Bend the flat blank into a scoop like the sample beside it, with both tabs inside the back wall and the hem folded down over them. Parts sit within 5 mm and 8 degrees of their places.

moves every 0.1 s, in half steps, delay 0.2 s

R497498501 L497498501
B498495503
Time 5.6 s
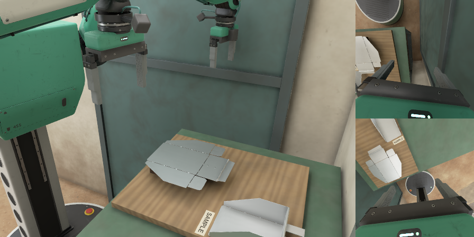C528 R468558388501600500436500423110e398522330 L538577499499600500563501577110e469494444

B493483511
B488468521
B485460526
B486462524
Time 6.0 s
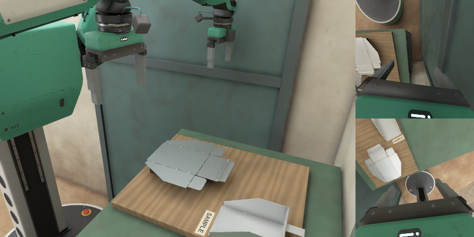C528 R466559388500600499439500421110e395522327 L531578502499600499561501579110e463494443

B490473517
hold
hold
hold
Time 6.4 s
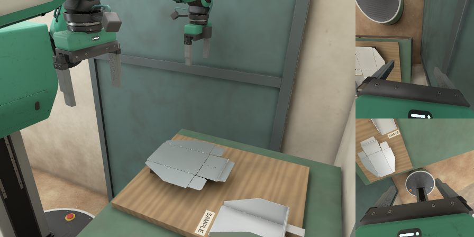C528 R456558385501600500443501418110e392523322 L516576502500600500557500582110e453494441

hold
hold
hold
hold
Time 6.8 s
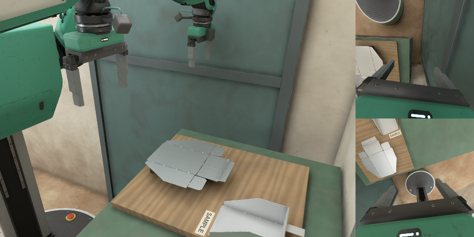C528 R457558386501600500443500418110e392522322 L517576503499600500557501582110e454494442

hold
hold
hold
R504518501507502494486 L493502491497512501500
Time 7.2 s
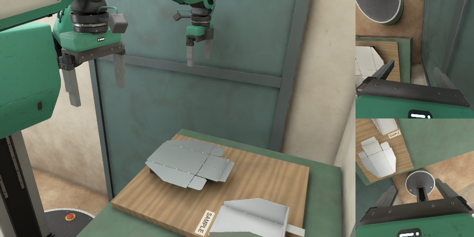C528 R458559386501600500443500418110e392523322 L518577503499600500557501582110e454494442

R516542504513506488460 L490510481495526502494
R530572505521508480468 L488520465490546503500
R540592507526510476460 L486528452485566501495e489476524
R546604509530512473469 L482534440480582501500e488466536
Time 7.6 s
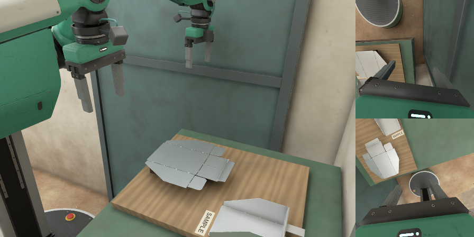C528 R462567387509599509441512420067e391530318 L516579499497600496572505570104e453492443

R548606510531514469465 L477536431477592500494e492466544
R545608511531514469500 L476534429472598494500e496468550
R541606509531512469485 L478532429469598490495e501474548
R536602507530512471500 L478530429469596486500e510500512
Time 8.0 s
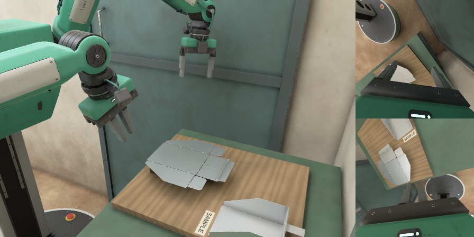C528 R473591389531591529439542433011e388551310 L513588485491598482599510508093e450485452

R530600505530512473500 L480530430468596483494e516516487
R525596503526512476500 L479528428467596479500e516524474
R518588505524510477500 L478526429464594476495e515530467
R510568506518508481500 L478524434463592473500e515532465
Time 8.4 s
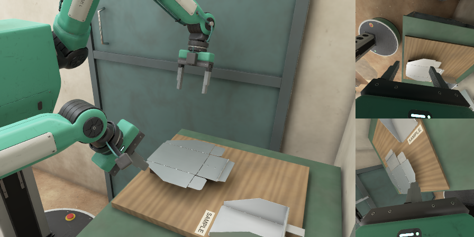C528 R481615390552573544446568451000e382573306 L508595467484593466573488433077e452486452

R506548502514506486500 L480524435460590470494e516528474
R504524501 L480522435460588465500e518528477
L480522435459586463495e517524485
L480522435456584459500e517530479
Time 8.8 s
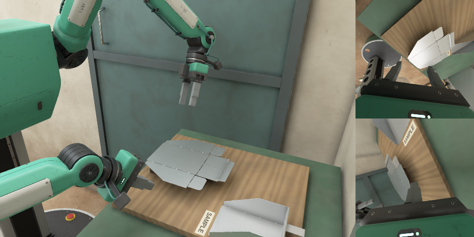C528 R482624390559564549450576459000e377585306 L504600454478586454520458411071e454491446

L481522437454582457500e518538470
L481524437454580452500e518538470
L483524438451578449500e517540472
L482524440449574448500e520536482
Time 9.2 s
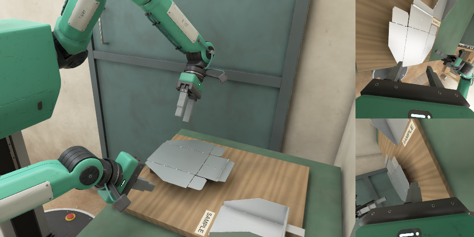C528 R482624390559564548450576459000e377585306 L500606438471575441445436446066e457498440

L484524440448570446500e519538479
L484524442448568441500e516546470
L485526445448564439500e514550469
L487522450452554445500e516542480
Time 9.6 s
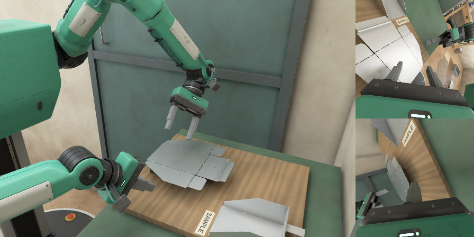C528 R482624390559564548450576459000e377585306 L497611426467564431411454500066e460506435

L488520459458544452500e513540482
L492512471469532464500e509534482
L494508483479520477500e506526485
L497502492490508488500
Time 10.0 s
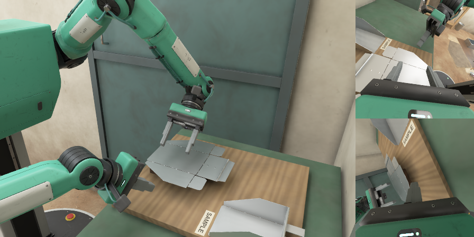C528 R482624390559564548450576459000e377585306 L495616416463554424409496541066e462514430

L498500499497502497500
hold
hold
hold
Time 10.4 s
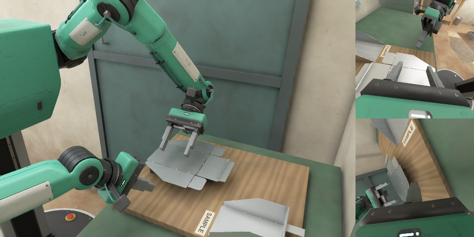C528 R482624390559564548450576459000e377585306 L495616416463553424410500543066e463515429

hold
R497496503 L497498503
L497496503
hold
L497498501
hold
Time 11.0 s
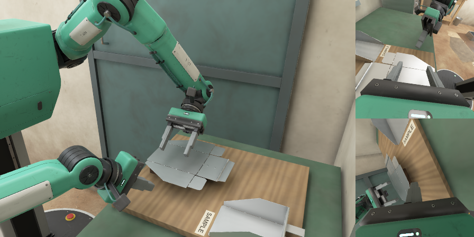C528 R482623391559564548450576459000e377585306 L495616416463553424410500543066e462515429

hold
R509514510 L496520500
R521530519 L494540498e512538485
R529536524 L494546498e513546483
R531530525 L496542499e513542488
R529516526 L496536499e512536492
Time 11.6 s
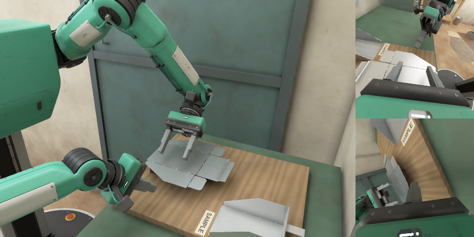C528 R486629393559564548450576459000e381588309 L494623415463553424410500543066e464521427

R526500523 L497534503e510534491
R518486513 L497536503e507528492
R511474504 L500538500
R507466503
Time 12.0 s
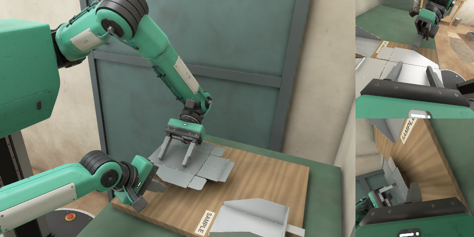C528 R491629398559564548450577459000e387589313 L494624416462550422410500543066e466525427

R510458508
R512460513
R515462517
R517464522
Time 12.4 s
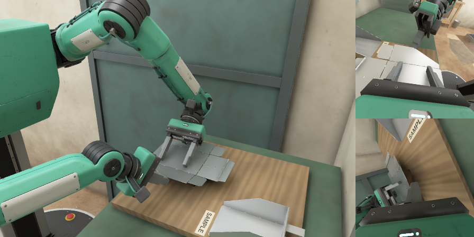C528 R491624399559565548450576459000e389585313 L494624415462549421410500543066e467525428

R520470527
R519476529
R521482529
R519488529
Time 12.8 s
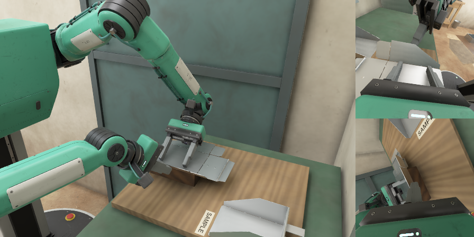C528 R493618403559565548450576459000e393583316 L494624415462549421410500543066e467525428

R519492524
R516496521
R515498517
R512498513
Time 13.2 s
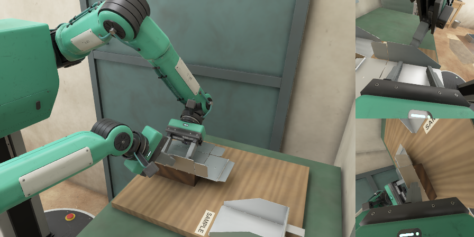C528 R496616408559565548450576459000e396582318 L494624415462549421410500543066e467525428

hold
hold
hold
R516502491493494506500
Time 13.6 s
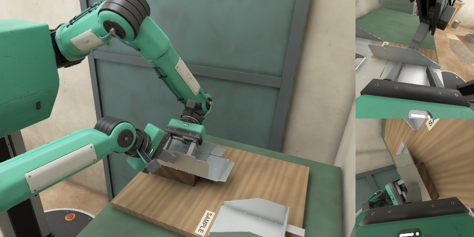C528 R496615409559565548450576459000e397582319 L494624415462549421410500543066e467525428

R526504478484484513500
R530508471480480518500
R529506470479478520500
R529504470478478519500
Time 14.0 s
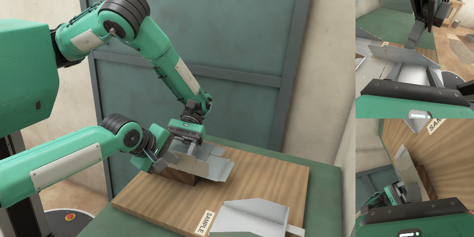C528 R500616405548574547448567447000e401577322 L494624415462549421410500543066e467525428

R531506475478478519500
R537508482479478522500
R542508486479478522500
R541506488478478519500
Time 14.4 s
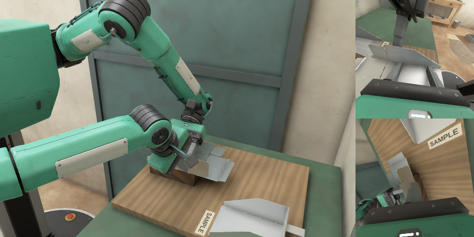C528 R507618399529587541450550429000e411571332 L494624415462549421410500543066e467525428

R541506488478478519500
R542506490478480519500
R538506495480482518500
R528504511488488510500
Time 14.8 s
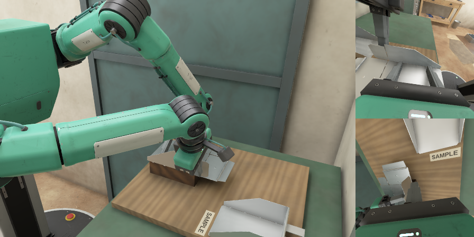C528 R515618397511595531456532416000e423566352 L494624415462549421410500543066e467525428

R517502522
R510502525497500501500
R506502530
R500502534
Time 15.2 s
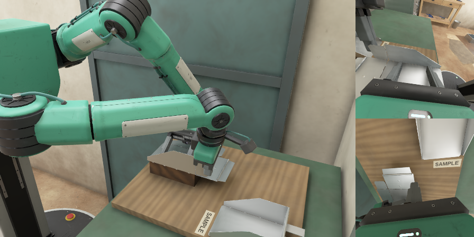C528 R519619400503597524461523411000e428565366 L494624416462549421410500543066e467525428

R494502532
R493502525
R490502522501500498500
R489502517
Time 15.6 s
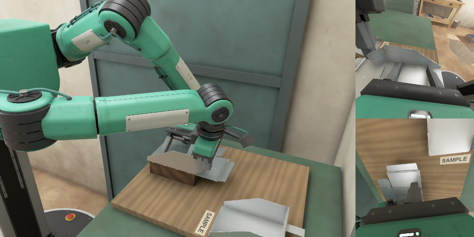C528 R518619407502597523461522411000e428565368 L494624415462549421410500543066e467525428

R491498514 L494534500
R505486504500500500500 L496518500
R519472495497502497510 L498500506510500495490
R516450498489504489508 L508486524510504495500
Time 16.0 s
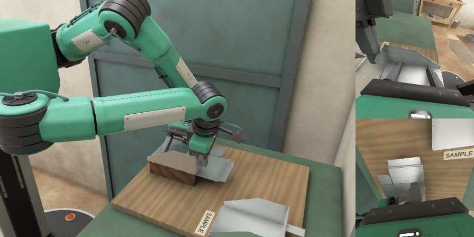C528 R517619409503597523461523411000e428564366 L494624416462549422410500543066e466524427

R500434506483504483505 L518472548508508495485
R479444516479504477500 L529472569507510494500
R465472525477504476519 L538484581507512494484
R459496529477504476500 L542492585506512496500
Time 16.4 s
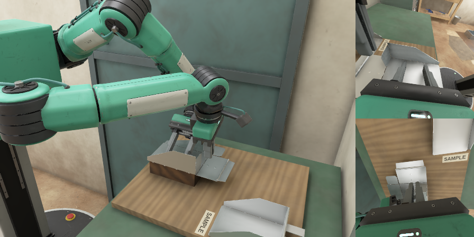C528 R518607410515598512461517410013e427555362 L499620425460555426412500548041e467522430

R458510531477506476518 L542494585506512496485
R459522534477506476500 L542492585506512496500
R463532535477504476516 L541492584508514497490
R466538538479504477500 L541506578508514497500
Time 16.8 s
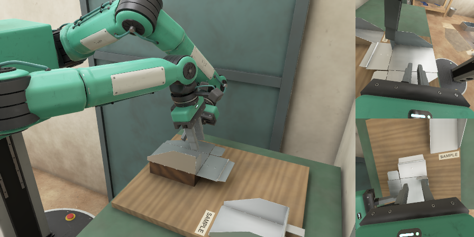C528 R511608416531595496459509409043e424547357 L507619441456559432416501555010e476524439

R469538537481504478500 L539518566506514496500
R473532532483504483500 L528528543506512496500
R477522526489504489500 L518530520504508495500
R483510515496502494500 L507520505
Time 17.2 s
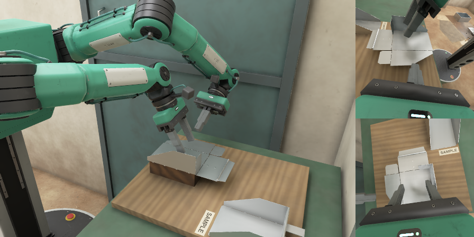C528 R504616424546586480458502409059e426545363 L516621457451563440422500563000e484531446

hold
hold
hold
hold
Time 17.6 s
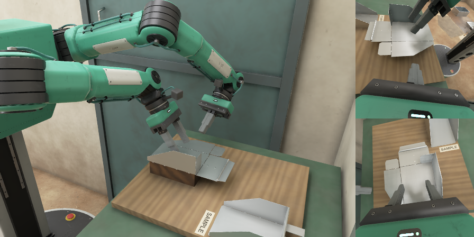C528 R502618427549584476456500410059e426545365 L518625459450564442424500565000e485533446

hold
hold
L496500499
hold
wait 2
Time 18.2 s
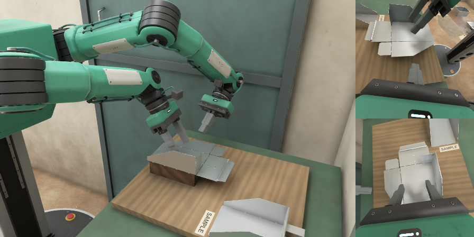C528 R502618427549584477456500410059e426545365 L518625458450564442424500565000e485533446

R494518498 L489516489
R493536495 L481534478e501518492
R493540495 L475538469502502501500e500508496
R496532499 L474526468e499500497
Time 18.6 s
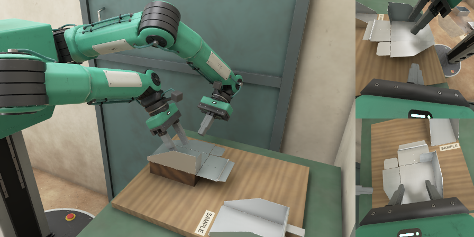C528 R502623426549584477456500410059e427547365 L516630455450564442424500565000e485534445

R496530500 L476506474
R496542500499500502500 L482490480
R496544500 L491476486
L497468490
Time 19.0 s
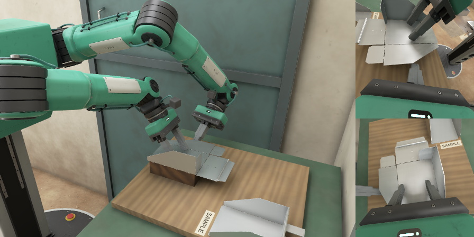C528 R502624426551582476456501410059e427548366 L511631450450565442424500565000e483532443

L496462488
L494460483
L490462477
L487466472
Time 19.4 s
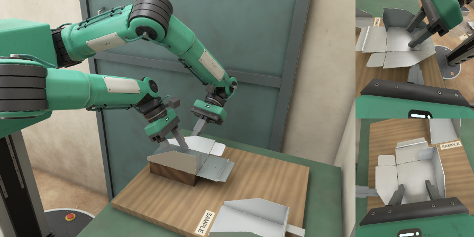C528 R502624426552582475456501410059e427548366 L510623449450565443424500565000e480527442

L486474469
L485480466
L486484469497500501500
L489488472
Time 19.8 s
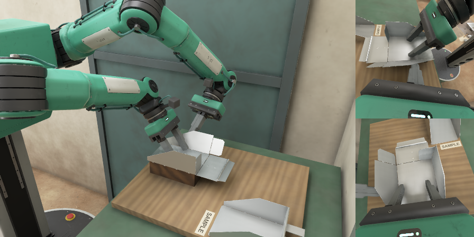C528 R501624426552582475456501410059e427548366 L507618443450565443424500565000e475523438

L490492477
L493496480
L497498486
hold
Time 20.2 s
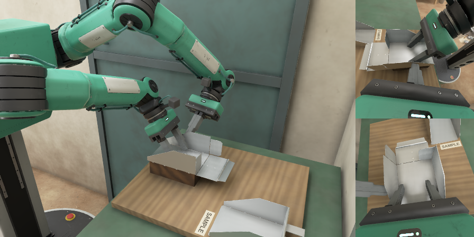C528 R501624426552582475456501410059e427548366 L506617439450565442424500565000e472521436

hold
L520502493500504500500
L540504492500510500500
L554508493500512500500
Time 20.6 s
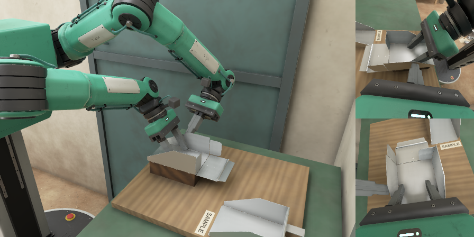C528 R501624426552582475456501410059e427548366 L507617439449565443425500566000e473522436

L562508494499512502500
L561508487500512500500
L555510478498512499500
L550512470498512499500
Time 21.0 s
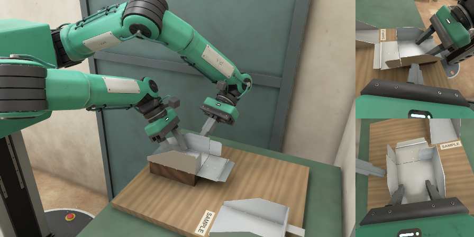C528 R501624426552582475456501410059e427548366 L521619436443565449433499574000e479529440

L548514465500512500500
L540512462500512500500
L531510465500510500500
L512506468
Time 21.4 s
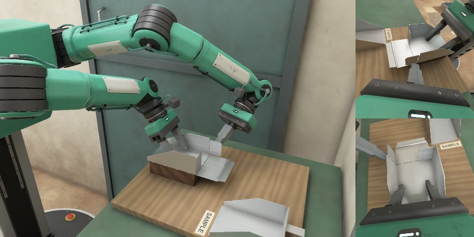C528 R501624426552582475456501410059e427548366 L530621429439564454439499579000e484538442

L494502472
L482500474
L477500476
L476502480
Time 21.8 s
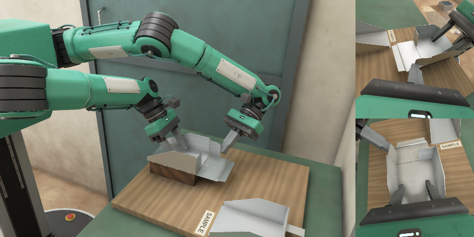C528 R501624426552582475456501410059e427548366 L530622423438565455441499581000e483540440

L472502485
L474502490
L477500493
L479500498
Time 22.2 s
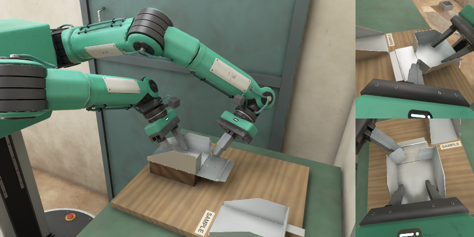C528 R501624426552582475456501410059e427548366 L523622420438565455441500581000e480537436

L486500503
L506498511500496500500
L528494522500490500500
L547496533499486502500
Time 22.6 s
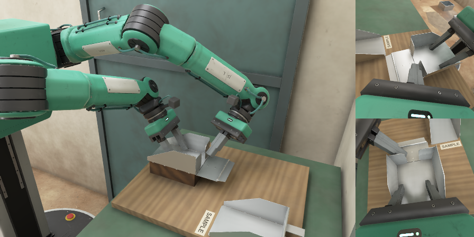C528 R501624426552582475456501410059e427548366 L523621421440565454439500579000e478535435

L554502538499484502500
L557516537500480500500
L551528530500478500500
L530546511500480500500
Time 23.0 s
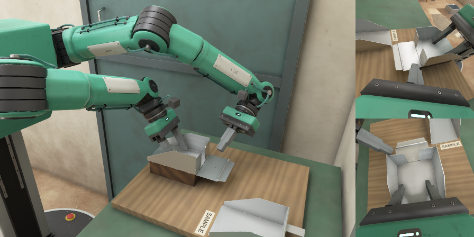C528 R501624426552582475456501410059e427548366 L532622428445564447431500572000e485538443

L510556491500482500500e502544488
L496546477500488500500e493540474
L489532472500492500500e488520476
L485516471e483512472
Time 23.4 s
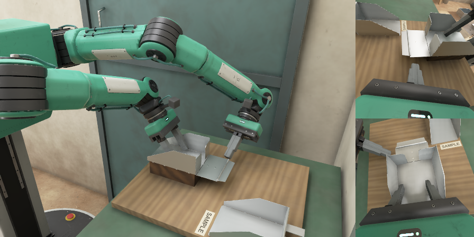C528 R501624426552582475456501410059e427548366 L536632428452564440422499563000e487546443

L484506470e476514463
L489492472
L496480481
L501470492
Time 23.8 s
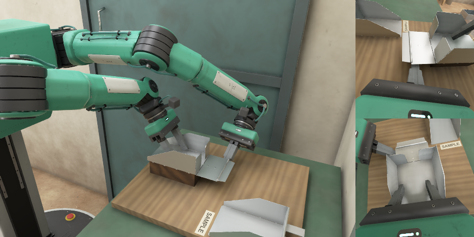C528 R501624426552582475456501410059e427548366 L533633421453564440421499561000e483547437

L500462494501498498500
L496460494501498496500
L490462498504498495500
L487464501508498495500
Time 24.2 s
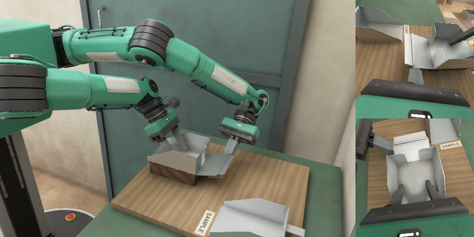C528 R501624426552582475456501410059e427548366 L532627421455566440420500560000e480542435

L484466502512500492500
L480472501514500491500
L480476503512498490500
L477482504511498494500e467472479
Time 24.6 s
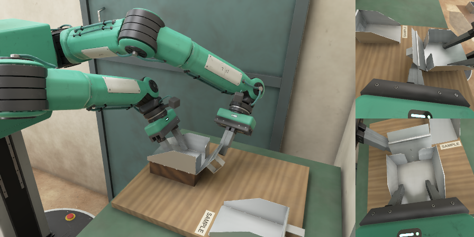C528 R501624426552582475456501410059e427548366 L529620423461575446419500559000e473535429

L476486506510500495500e473472486
L477492508508500495500e473478486
L479492509508500495500
hold
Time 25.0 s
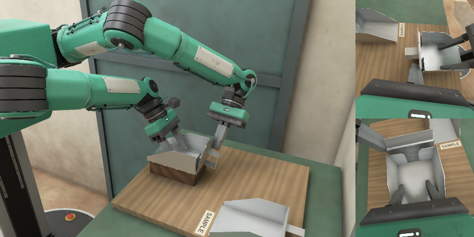C528 R501624426552582475456501410059e427548366 L525618424465579450419500558000e467529425

hold
hold
L505486493508494497510
L515476484516488491516
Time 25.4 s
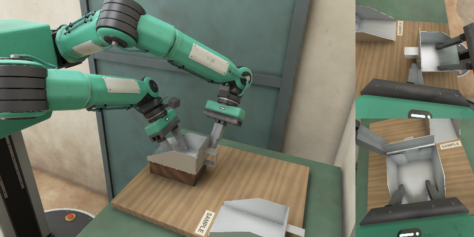C528 R501624426552582475456501410059e427548366 L523618424466581452419500558000e465529424

L518466477522486487500
L511464476522484487500e457478477
L506478483516490493500e478464500
L506496496e505458526
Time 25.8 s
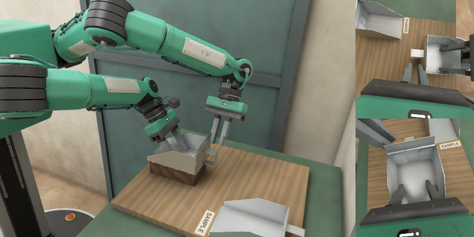C528 R501624426552582475456501410059e427548366 L526611420480591463413500549016e456525418

Le516458536
Le517458539
L501494498503496497513e501464524
L498482493511492494500e476480495
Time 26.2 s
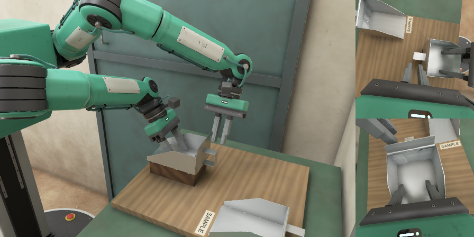C528 R501624426552582475456501410059e427548366 L527611420480591464412500548016e458516425

L491480495511492494506
L487488501506496496500
L484498509503498499500
L483502511e492486503
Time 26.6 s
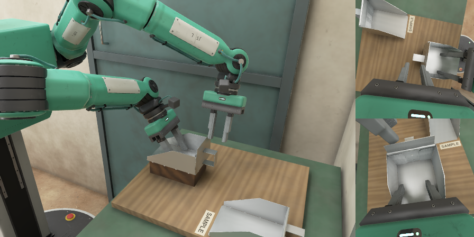C528 R501624426552582475456501410059e427548366 L525607419485594469410500544030e452512423

L480506514e496482511
L478508513e499484513
L478512513e499490508
L483516511
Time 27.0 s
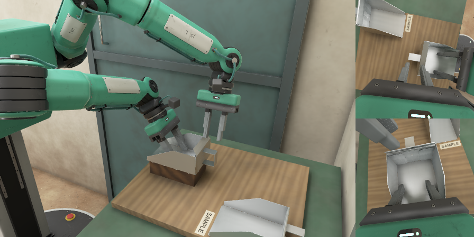C528 R501624426551582475456501410059e427548366 L521608421486594469410501544030e450508425

L488524508
L494526504
L497530503
L499532502
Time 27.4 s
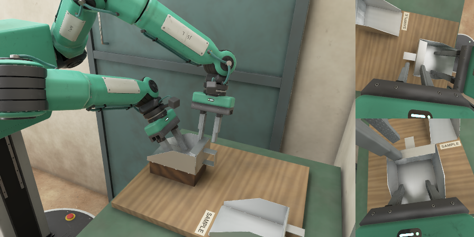C528 R501624426552582475456501410059e427548366 L519611422486594469410501544030e451508425

L502528501499500502470
L504520500
L507516498500500500500
L502516501
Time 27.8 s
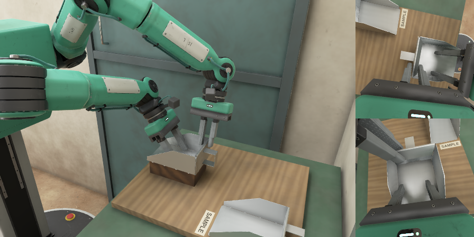C528 R501624426552582475456501410059e427548366 L519615422485594469410500544006e452510425

L502518501
L502522501
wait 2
L502522501502500501521
hold
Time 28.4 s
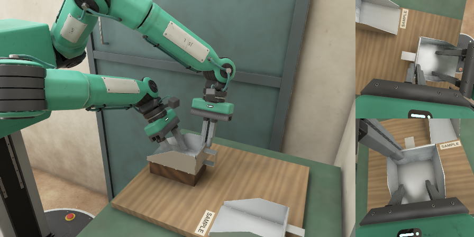C528 R501624426552582475456501410059e427549366 L519615422485594469410501544005e453510425

hold
hold
R497532501 L503490503500500500503
R498514499 L504476506
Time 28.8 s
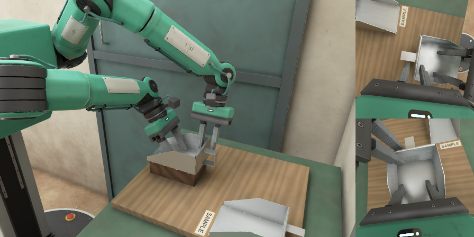C528 R501624426551582475456501410059e427548366 L519617422485594470410500544029e453512424

R492488503 L506460511500500500510
R480458507 L505448519
R461430513500500500503 L508436529500500500529
R442422518 L513430539
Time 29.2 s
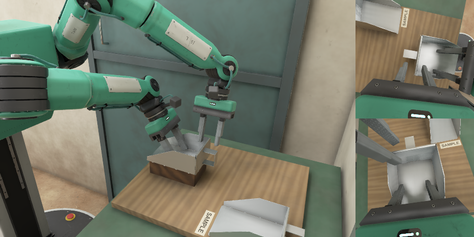C528 R499619427549584476456500410059e426546365 L521609425485594470410500544050e451508426

R430430510500500500530 L517430545500500500537
R426442491 L519434546
R431454478499502502527 L519442539500500500521
R447468475 L513458527
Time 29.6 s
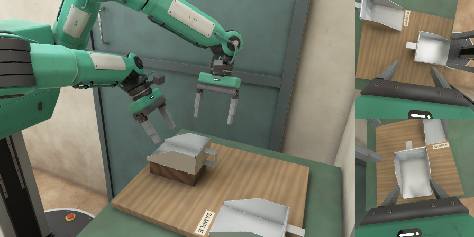C528 R484604428550583476456500410102e422534360 L525594435485594470410500544108e451501432

R466482483 L506474517
R485494490500500500500
hold
R498500499 L498500499
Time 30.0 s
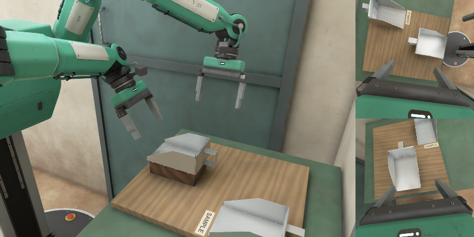C528 R479601425549584476456500410110e419530355 L527589438485594469410500544110e452499435

hold
hold
hold
R496500499
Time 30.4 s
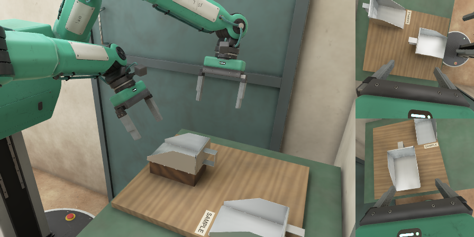C528 R479601425549584476456500410110e419530355 L527589438485594470410500544110e452499435

hold
hold
hold
hold
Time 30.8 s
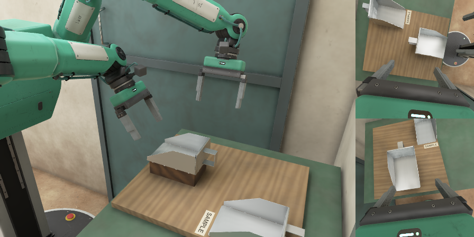C528 R479601425549584476456500410110e419530355 L527589438485594470410500544110e452499435

hold
hold
hold
hold
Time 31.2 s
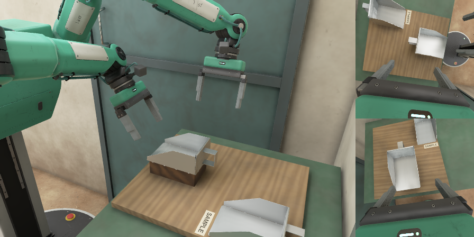C528 R479601425549584476456500410110e419530355 L527589438485594470410500544110e452499435

done
